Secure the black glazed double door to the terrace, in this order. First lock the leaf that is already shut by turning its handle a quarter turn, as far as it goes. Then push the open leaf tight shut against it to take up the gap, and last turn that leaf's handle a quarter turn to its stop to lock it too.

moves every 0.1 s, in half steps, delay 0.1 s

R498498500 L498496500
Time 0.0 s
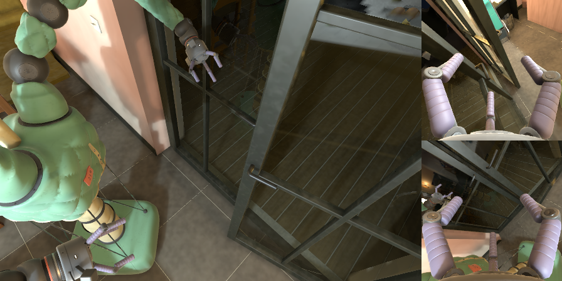C553 R447660296577533555545533417102e378555265 L502652441547535419414499450102e411573468

R498500500 L498500500
R498508500e502512498 L498508500e504512501
R498520500e502524500 L498520500e502526500
R498534500e502538500 L496534499e502540500
R498546500e502550498 L496546499e502552498
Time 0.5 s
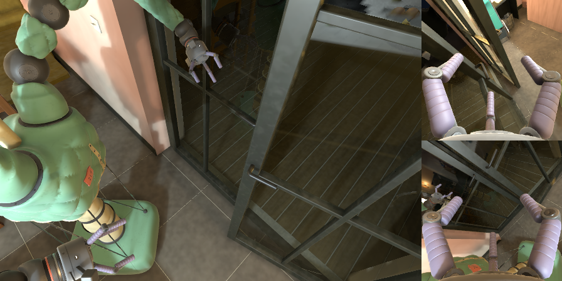C553 R447662296577533555545533417102e378557265 L502653441547535419414499450102e411574468

R496558499e507560493 L496556499e506560501
R496558499e508560491 L498556500e506560501
R498556500e505558495 L498554500e506558501
R498548500e502552500 L498548498e504554501
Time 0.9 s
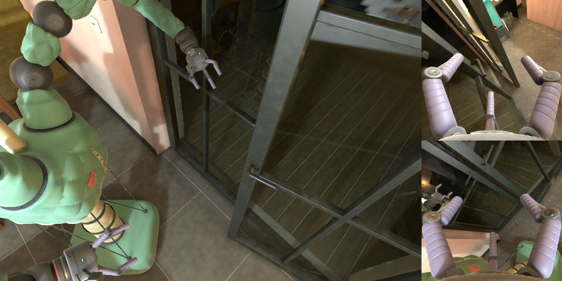C553 R447670296577533555545533417102e379565264 L502662441547535419414499450102e412582468

R498548500e502552502 L498548500e502554500
R496550499e502554498 L498550500e502556500
R498554500e502558498 L498552500e502560500
R498556500e502560500 L498554500e502562500
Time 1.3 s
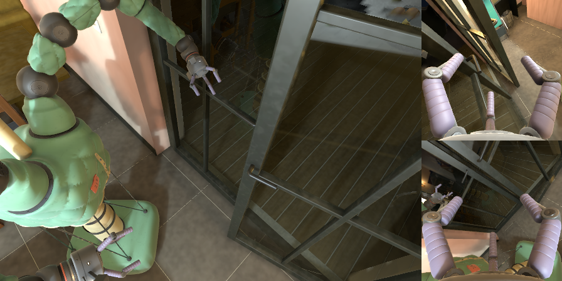C553 R447679296577533555545533417102e379574264 L502671441547535419414499450102e412591468

R498556500e502560502 L498556500e502562500
R498554500e502560500 L498556500e502560500
R498554500e502558498 L498556500e502560500
R498558500e504562499 L498558500e502562500
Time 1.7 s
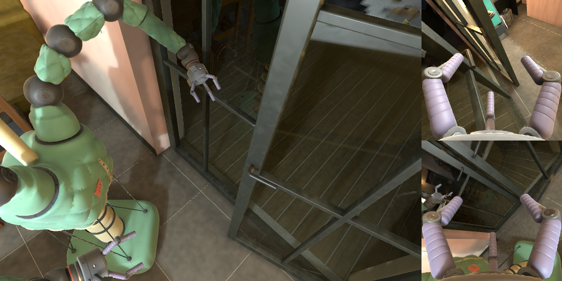C553 R447689296577533555545533417102e379583264 L502680441547535419414499450102e412600469

R498554500e502558500 L498554500e502560500
R498554500e502558500 L498552500e502560500
R498556500e502560500 L498554500e502562500
R498558500e502562500 L496556499e502564498
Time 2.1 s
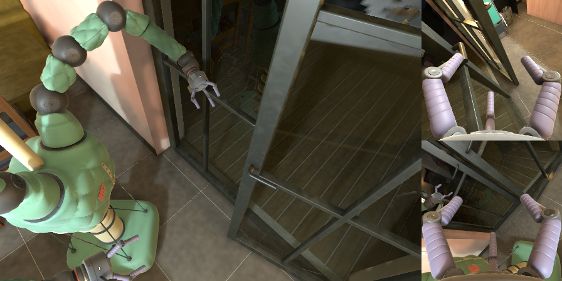C553 R447698296577533555545533417102e379593264 L502689441547535419414499450102e412610469

R498552500e502556500 L498550500e500558498
R498548500e500552500 L498548500e502554500
R496544499e497550504 L498544500e500552500
R498538500e495544507 L496540497e498548498
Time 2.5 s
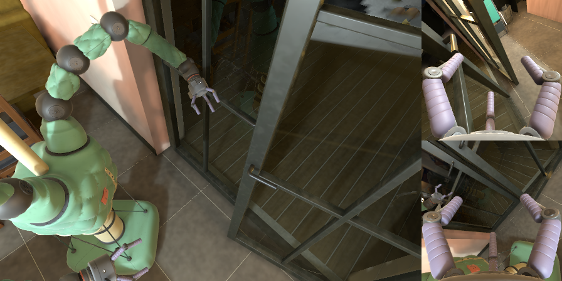C553 R447707296577533555545533417102e379602264 L502698441547535419414499450102e412619468

R498526500e497532508 L498526500e498538498
hold
hold
hold
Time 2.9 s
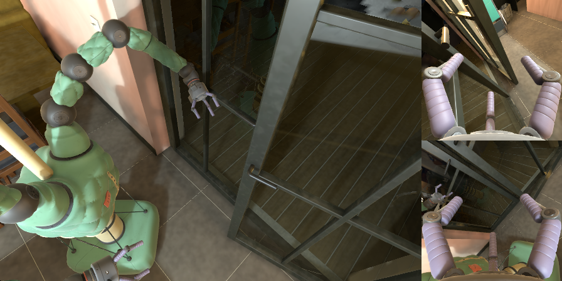C553 R447712296577533555545533417102e378607265 L502704441547535419414499450102e411625468

L498500500502500500488
L500498498506498499500
L505494497512494498500
L510488491523488498500
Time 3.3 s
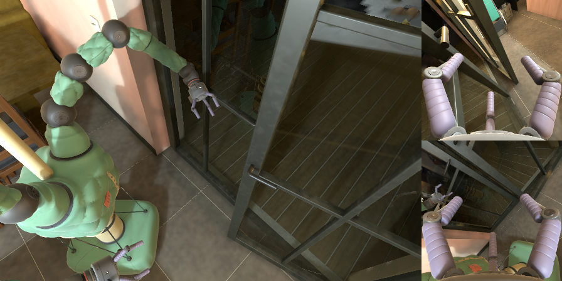C553 R447713296577533555545533417102e378608265 L502704441547536419414500449102e411625468

L514484488531482497500
L516480487539478496500
L517478485543476495500
L519478485544476493500
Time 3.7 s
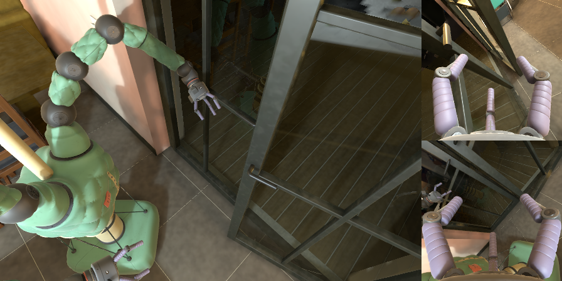C553 R447713296577533555545533417102e378608265 L504703440554546429418509443090e407617464

L517476483544476493500
L517476481544476493500
L517476481543476495500
L516474478545476495500
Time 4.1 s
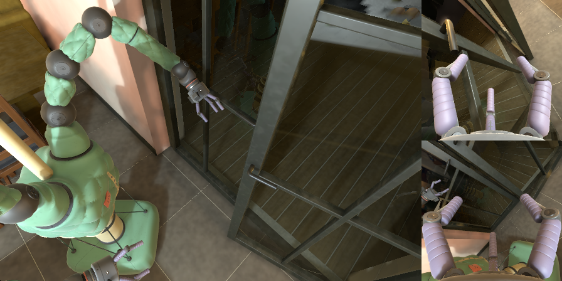C553 R447713296577533555545533417102e378608265 L508699437564558450427526437090e402608457

L518474479543476495500
L518474477544476493500
R498498500 L516474476544474493500
L514474474544474493500
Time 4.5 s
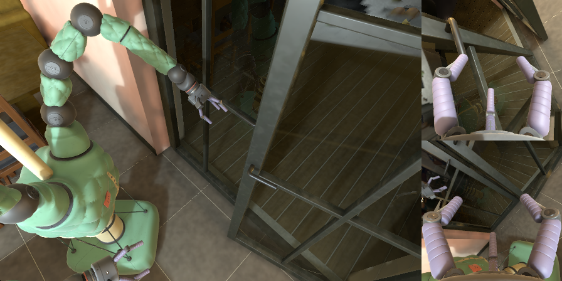C553 R447713296577533555545533417102e378608265 L511696433571566475436544437090e398602449

L515474472544474493500
L517474472544474493500
L519476471544474493500
L519474471542474491500
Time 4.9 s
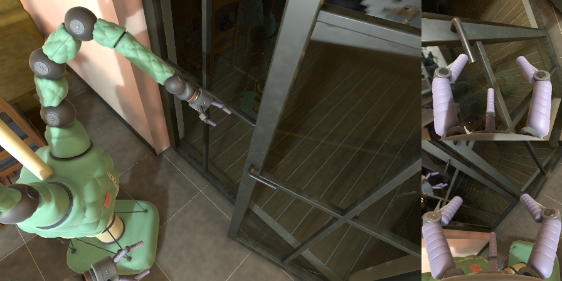C553 R447713296577533555545533417102e378608265 L514692429575566501447561441090e397602441

L519476469542474491500
L518476466542474491500
L520476465542472491500
L520478465542472491500
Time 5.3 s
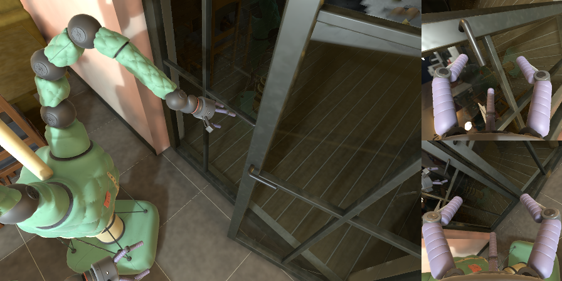C553 R447713296577533555545533417102e378608265 L517689424576560524457575449090e403603432

L522478465542472491500
L522480465540472490500
L522482465538472490500
L517486470532478491500
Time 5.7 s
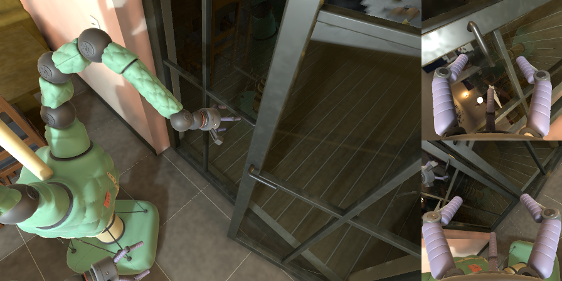C553 R447713295577533555545533417102e378608265 L521686418572547551468588464090e413608421

L512490478525482494500
L506492487
hold
hold
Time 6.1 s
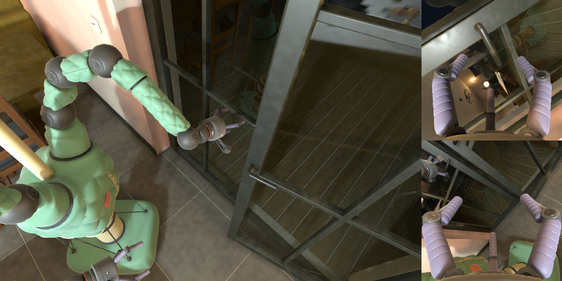C553 R447713295577533555545533417102e378608265 L524684413567535565475594475090e420615412

hold
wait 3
L497496506
hold
hold
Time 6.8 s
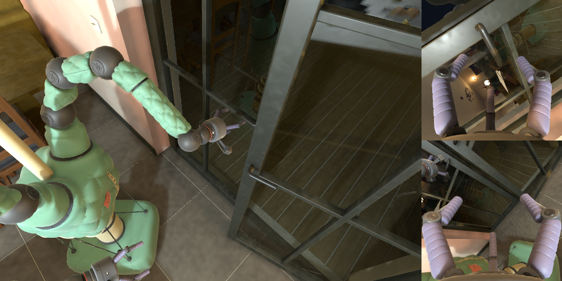C553 R447713295577533555545533417102e378608265 L524684413567535566475594476090e420615411

hold
L498496502
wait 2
L503500509
L511506518500500498492
L527514535
L539522547
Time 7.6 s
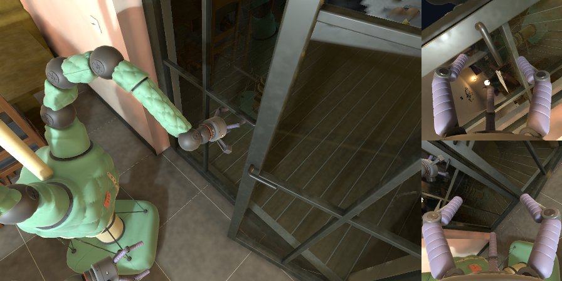C553 R447713295577533555545533417102e378608265 L525684414567534566475594476090e421615412

L549526557
L553528560500500500500
L549526557
L542522550500500500460
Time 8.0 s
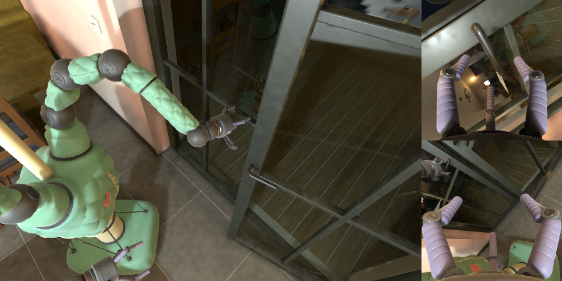C553 R447713295577533555545533417102e378608265 L531688421567534566476594476082e425620414

L532514538500500500460
L522508528500500500460
L510504514500502500460
L503500507500500500460
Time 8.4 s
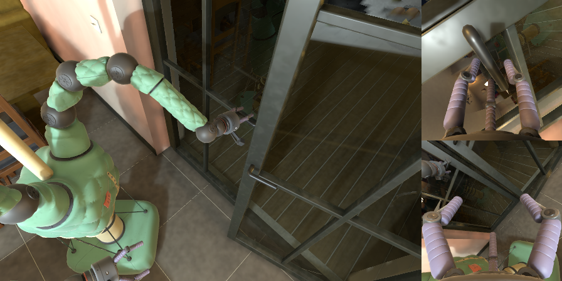C553 R447713295577533555545533417102e378608265 L539692428566534566475594476042e429625417

L499498504498500500460
L497498504500500500463
L499492504
hold
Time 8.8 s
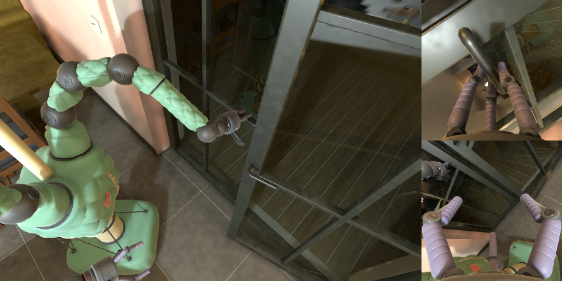C553 R447713295577533555545533417102e378608265 L539693429567535566475594476026e429625417

hold
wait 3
L499498504491500490500
L501506504483500481500
L503514505472500471500
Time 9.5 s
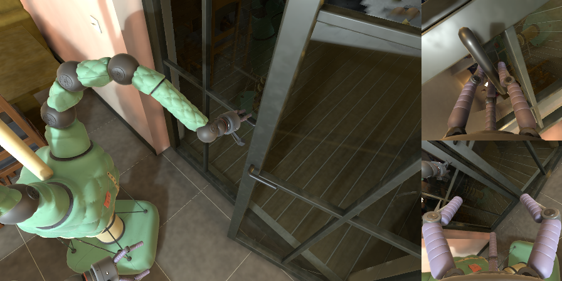C553 R447713295577533555545533417102e378608265 L539693429567534566475594476026e429625417

L506520503465500464500
L508522501462500461500
L510522502460500461500
L512520500462500461500
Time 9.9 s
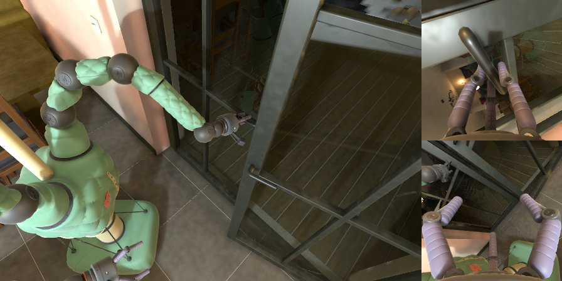C553 R447713295577533555545533417102e378608265 L540697429573533560492591459025e429626419

L512518498462500461500
L515518496462500461500
L517516495462500461500
L517514495462500461500
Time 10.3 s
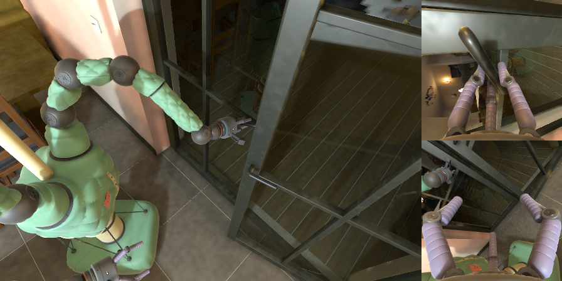C553 R447713295576533555545533417102e378608265 L541702427579530553510580441025e428629420

L519512493462500461500
L520510491460500461500
L522508491460500461500e505544497
L522506489460500461500e507544495
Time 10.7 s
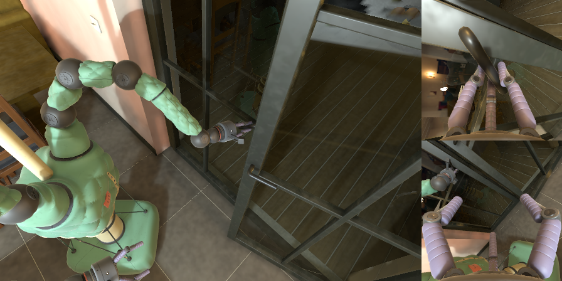C553 R447713295576533555545533417102e378608265 L543706425585523548524563426025e429634421

L522504489462500461500
L522502488462500461500
L524498488460500461500
L524496488460500459500
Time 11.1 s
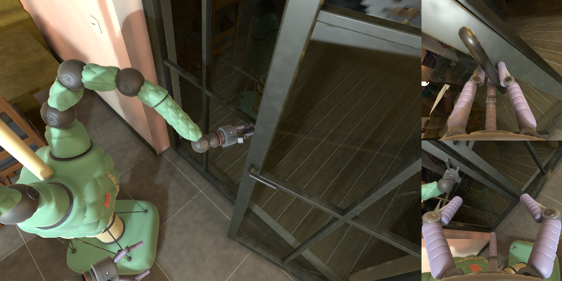C553 R447713295577533555545533417102e378608265 L546709422589515544535541416025e430641420

L525494486460500459500
L525492486460500459500
L524488488462500461500
L522486489465498464500
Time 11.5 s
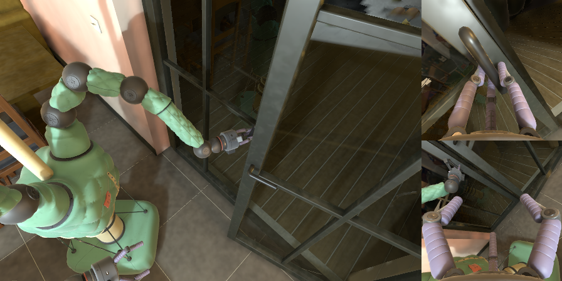C553 R447713295577533555545533417102e378608265 L550710418591506542540514410025e432648417

L520484491469498468500
L515484496478498476500
hold
hold
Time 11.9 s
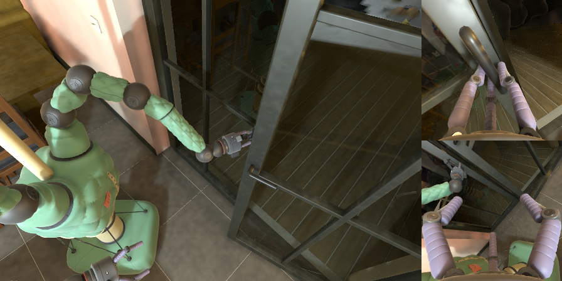C553 R447713295577533555545533417102e378608265 L552710416591500541541499409025e434653415

L508484503
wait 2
L503484505495500493533
L499484506498500498500
L497484506500500500500
hold
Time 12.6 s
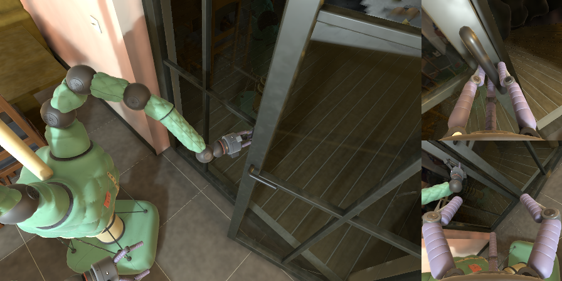C553 R447713295577533555545533417102e378608265 L552710416591500542542499409025e434653415

L497484504
hold
hold
hold
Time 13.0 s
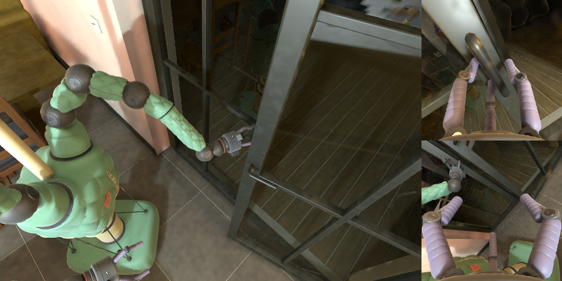C553 R447713295577533555545533417102e378608265 L551708417591499542542499409058e433652415

hold
hold
R515492509497498495488 L485498495
R534488518495494491500 L469498489500500500522
R566480531491490482500 L443498478
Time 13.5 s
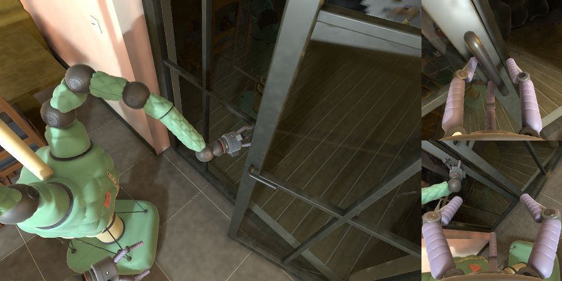C553 R447713296576533555545533417102e378608265 L551709417591500542542499409058e433652415

R593474540488486476500 L420496470
R611468549485482469500 L402498465
R623464553483482467500 L392496466
R627462556484482465500 L388498469
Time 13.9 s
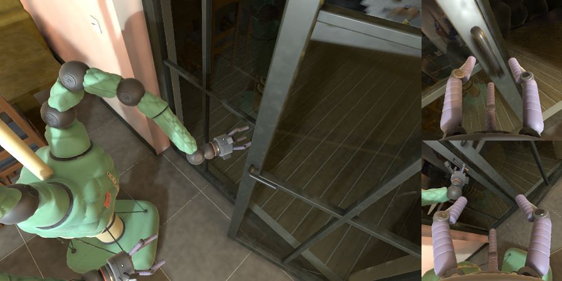C553 R460710301576528559554523419090e386610266 L540709412591500542542499409073e429647414

R629462556484484465500 L383498472
R629462556484484465500 L382498478
R629464554484486465500 L381498482
R629464556484486465500 L382498490
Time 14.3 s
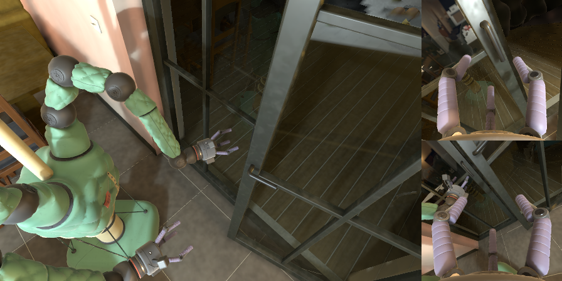C553 R478705308574520564564506423090e397614270 L525709408591500542542499409080e422641414

R629464556484488465500 L387498495
R628462558484488465500 L407498501
R628464558482490464500 L431496503
R628464558482490463500 L459498505
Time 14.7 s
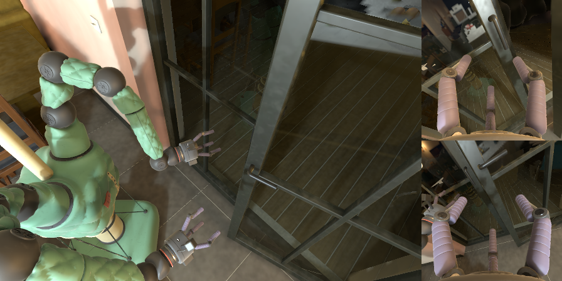C553 R502699318572511569570484430090e410619275 L505709406591500542542499409080e415636414

R626468559482492464500
R624468559484492465500
R618470558483494467500
R595474550487496471500
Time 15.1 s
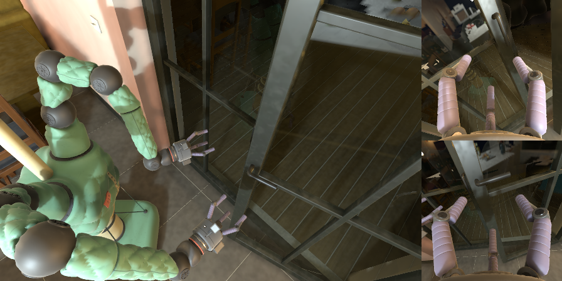C553 R523694328569505572569464437090e422626281 L500709406591500542542499409080e413635414

R570480540489498478500
R540486525
R518492511497500493500
hold
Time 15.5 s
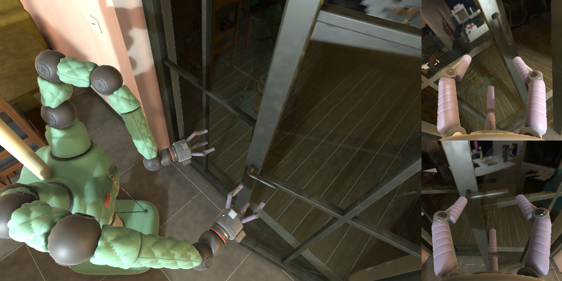C553 R536691335567500574565451441090e429633286 L500709406591500542542499409080e413635414

hold
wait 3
R496494501
R496492501
hold
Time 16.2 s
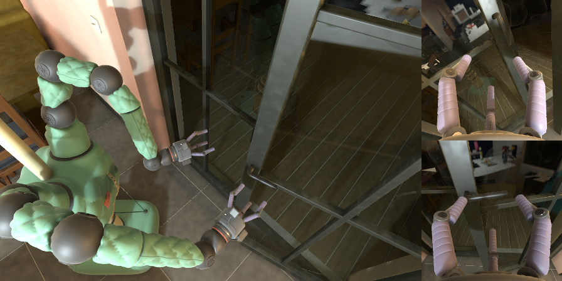C553 R537691335567500574564450441090e430633287 L500709406591500542542499409080e413635414

hold
hold
R505496509 L498496502
R513496518500500500492
R529496535
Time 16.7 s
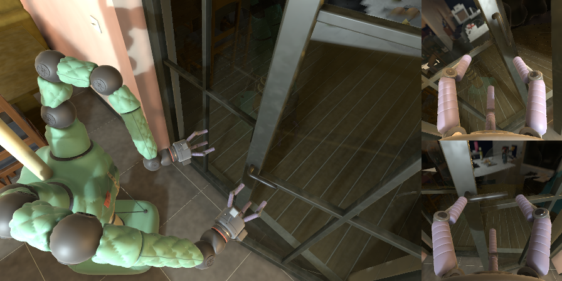C553 R537691335567500574564450441090e430633287 L500709406591500542542499409080e413635414

R543498548
R553498560
R557496562
R551496559
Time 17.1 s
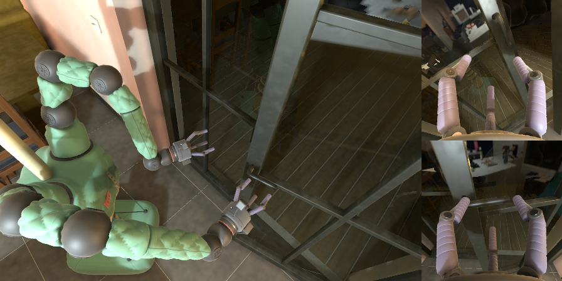C553 R543691342567500574564451442082e434636291 L500709406591500542542499409080e413635414

R544496552500502498460
R532496538500502500460
R522496528500500500460
R510496514500500500460
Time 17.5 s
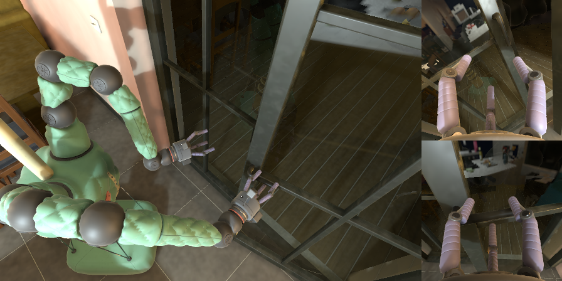C553 R551691350567500574564450441059e438641297 L500709406591500542542499409080e413634414

R503498509500500500461
hold
R500494502
hold
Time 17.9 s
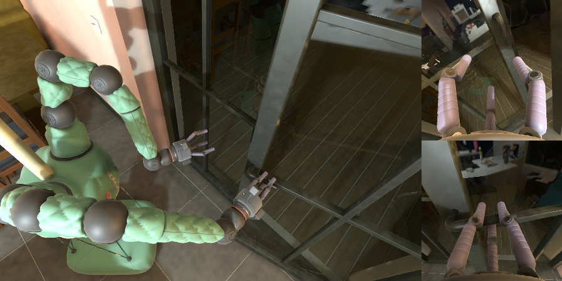C553 R553691352567500574564451441026e439642299 L500709406591500542542499409080e413634414

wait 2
R503494509498502498500
R509494520498504500500
R521494542498508500500
R536496565500512500500
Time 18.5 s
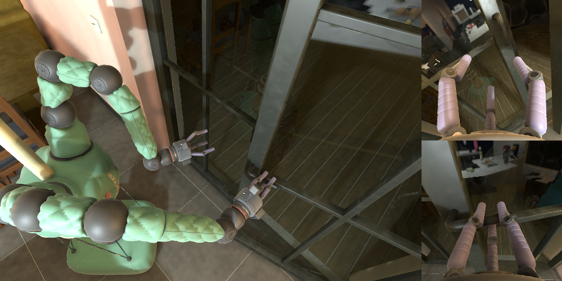C553 R553691353568500573564450441026e439642299 L499709406591500542542499409080e413635414

R552496588500516500500
R562496602500518498500
R570496605500520500500 L500498502
R570496601500518500500
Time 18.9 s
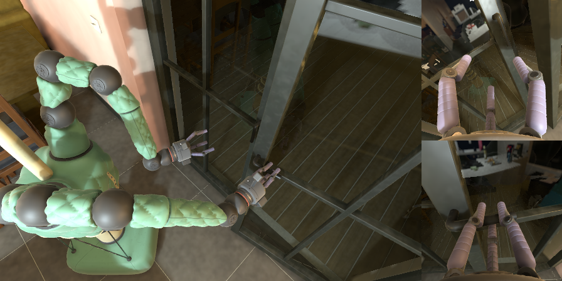C553 R560691364574500568559450436025e442645308 L499709406591500542542499409080e413635414

R563496586500516500500
R553496570500514500500 L498496498
R540496551498510502500
R532496538498508502500 L496496499
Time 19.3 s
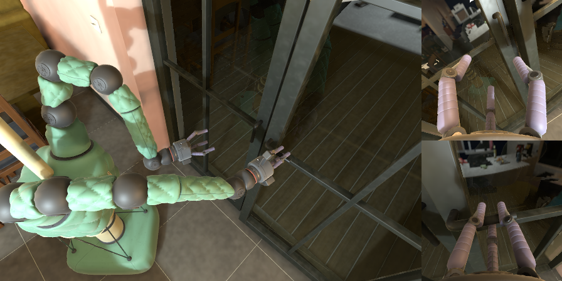C553 R572691381581499559551450430025e446654324 L500709407591500542542499409080e413634414

R524496528498506502500
R519496521498504502500
R514496514500504502500 L498496498
R510496512
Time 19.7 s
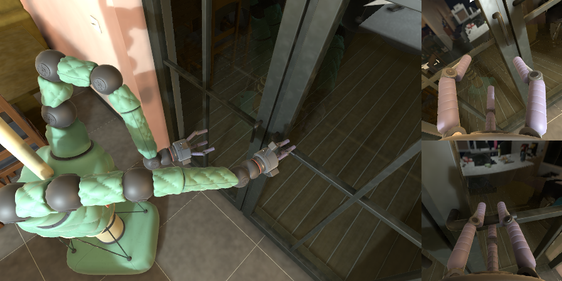C553 R578691388584499555547450427026e448661331 L499709407591500542542499409080e412634414

R514496512500504502500
R516496515 L502500500
hold
R515496517 L503500505
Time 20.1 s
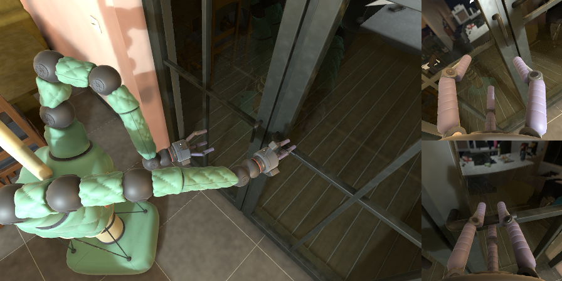C553 R578691388584500554547450427025e448663332 L499709406591499542542499409080e413635414

hold
hold
L501500504
hold
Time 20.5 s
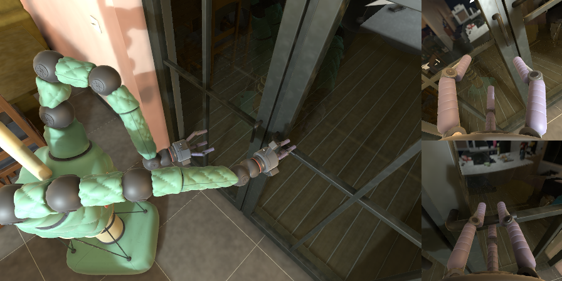C553 R578691388584501554547451427025e448663333 L499709406591499542542499409080e413635414

R519494519
R521494522500502498500 L500500500
R522494524
L502500502
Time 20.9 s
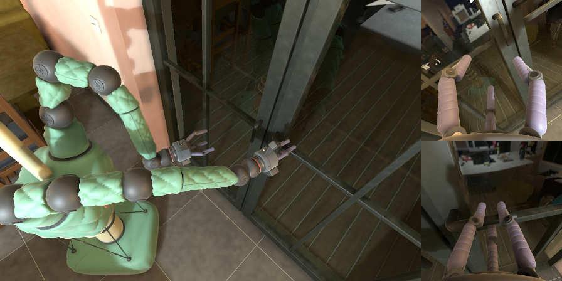C553 R578691388585501553547451427025e448663333 L499709406591499542542499409080e413635414

hold
hold
hold
R523502522509500506500
R519508521518500513500
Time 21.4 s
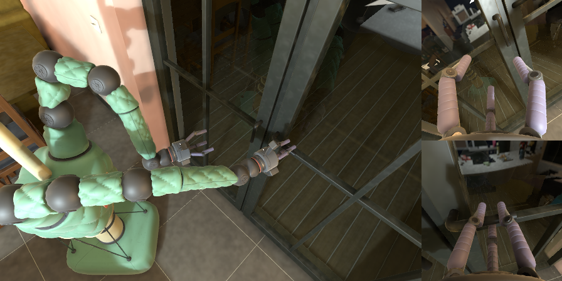C553 R578691388585501553547451427025e448664333 L499708406591499542542499409080e413635414

R517518519527500523500
R513524518534502530500
R509528518537502535500
R507528519540502537500
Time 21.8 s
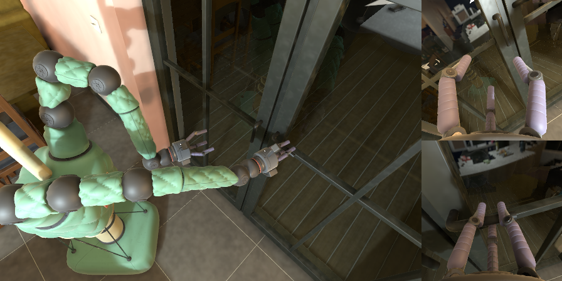C553 R578694388584504553551464422025e448663333 L499709406591499542542499409080e413635414

R505528521540502537500
R502528523539502535500 L500498502
R502526525539502535500
R500526526539502535500
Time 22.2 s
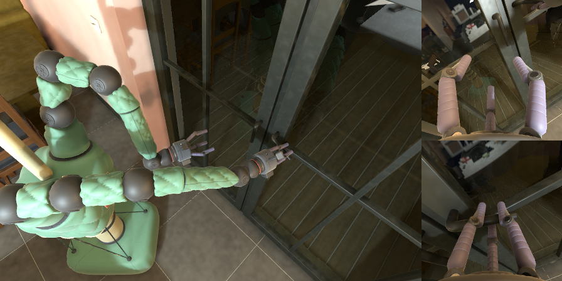C553 R578699389583510555556491417025e449662332 L499709406591499542542499409080e413635414

R497524528538502537500
R497524528538502537500
R495522530540502537500
R493522531540502537500
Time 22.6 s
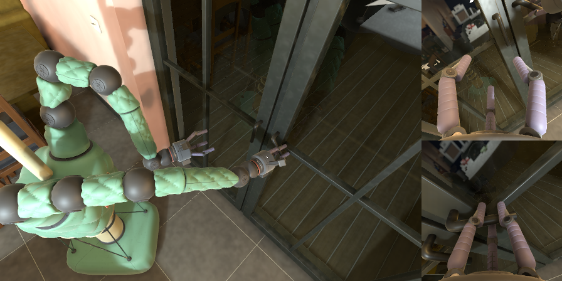C553 R576703391580515558555519419025e449662332 L499709406591499542542499409080e413635414

R492520533540502537500
R490518533540502537500
R490516535540502537500
R488514535540502537500
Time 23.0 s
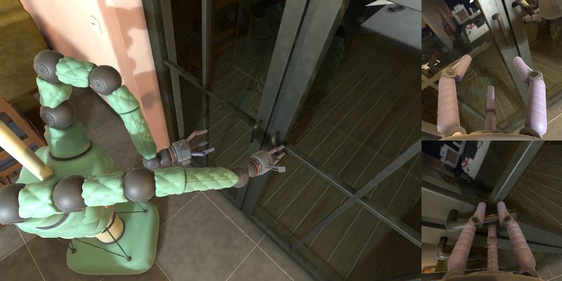C553 R574706393577519561549543424025e450662332 L499709406591499542542499409080e413635414

R488512536540502539500
R488508536540502539500
R488506538540504539500
R486504538538504539500
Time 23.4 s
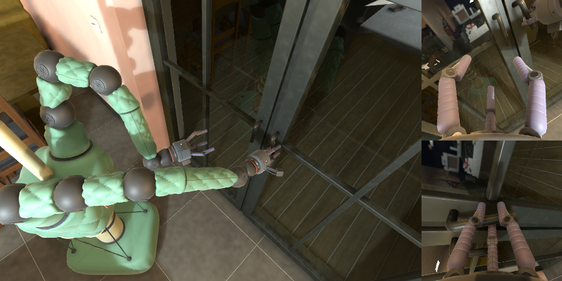C553 R570709396573521565536569437025e450662332 L499709406591499542542499409080e413635414

R488502536537504535500
R490500535532504530500
R497498528521504522500
hold
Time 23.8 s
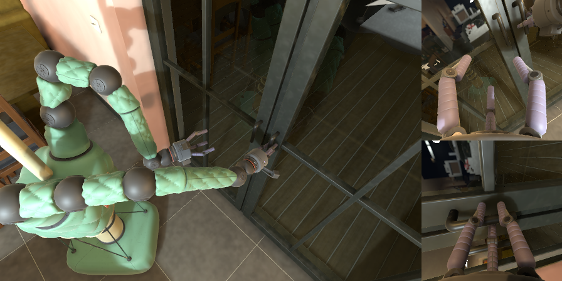C553 R567710400569522569522585452025e450661332 L499709406591499542542499409080e413635414

R500498522512502512500
hold
hold
hold
R500498514505504505525
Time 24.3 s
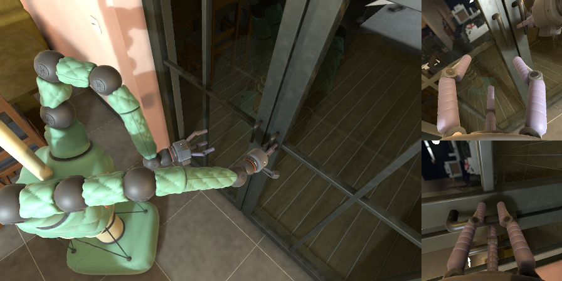C553 R567710400568522570521585452025e450661332 L499709406591499542542499409080e413635414

R497496506500504500533
R497498504498504498500
R497498504500502500500 L498498502
R494500499
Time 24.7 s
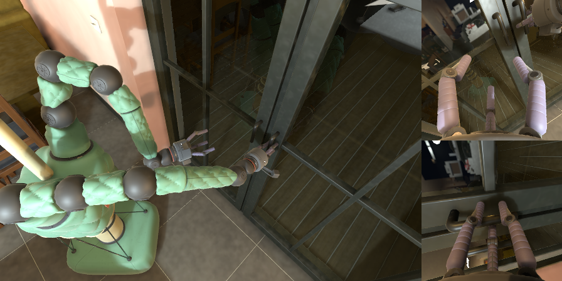C553 R568709401569522569522584451037e449660333 L500709407591500542542499409080e413635414

R493494493
hold
R493496495
R486494489
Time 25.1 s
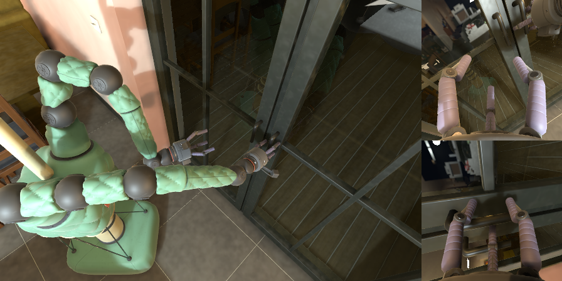C553 R567710400569522569521585451058e449659332 L499709406591500542542499409080e413634414

R475488480500500500522
R452482458
R432476436
R418472421
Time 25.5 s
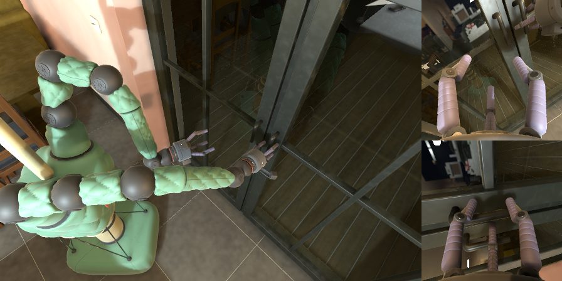C553 R564709397569522568521585451058e449654329 L500709406591500542542499409080e412635414

R414470417
R426474431
R443480450
R466488472
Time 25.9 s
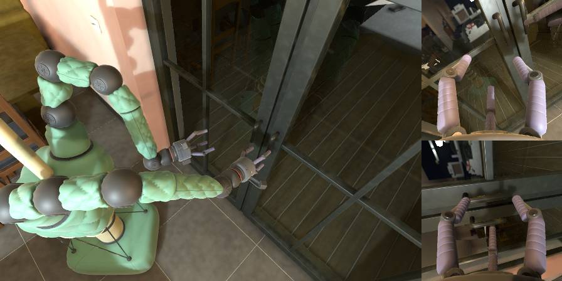C553 R552705385570522568521585451080e444639318 L499709406591500542542499409080e413635414

hold
hold
hold
hold
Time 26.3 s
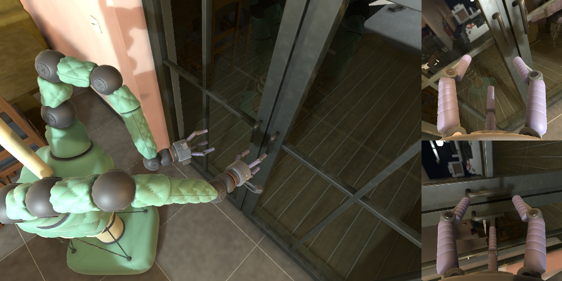C553 R548704381570522568521585451080e442635314 L500709406591500542542499409080e413635414

hold
hold
hold
hold
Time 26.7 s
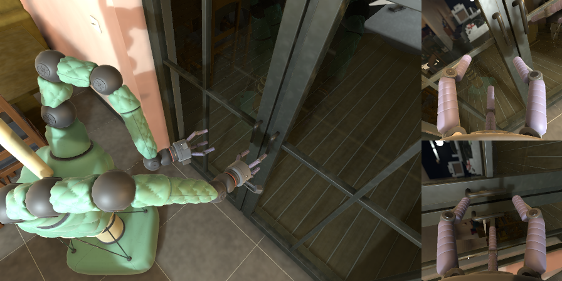C553 R548704381569522569521585451080e442635314 L500709406591500542542499409080e413635414

hold
hold
hold
hold
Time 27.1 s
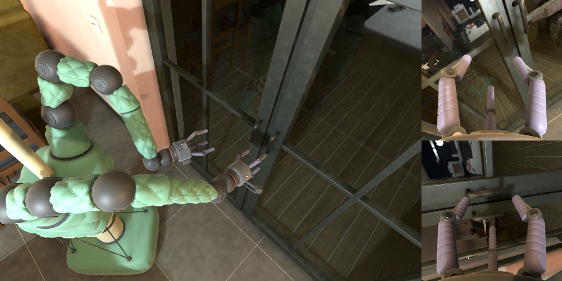C553 R548704381569522569521585451080e442635314 L500709406591500542542499409080e413635414

done
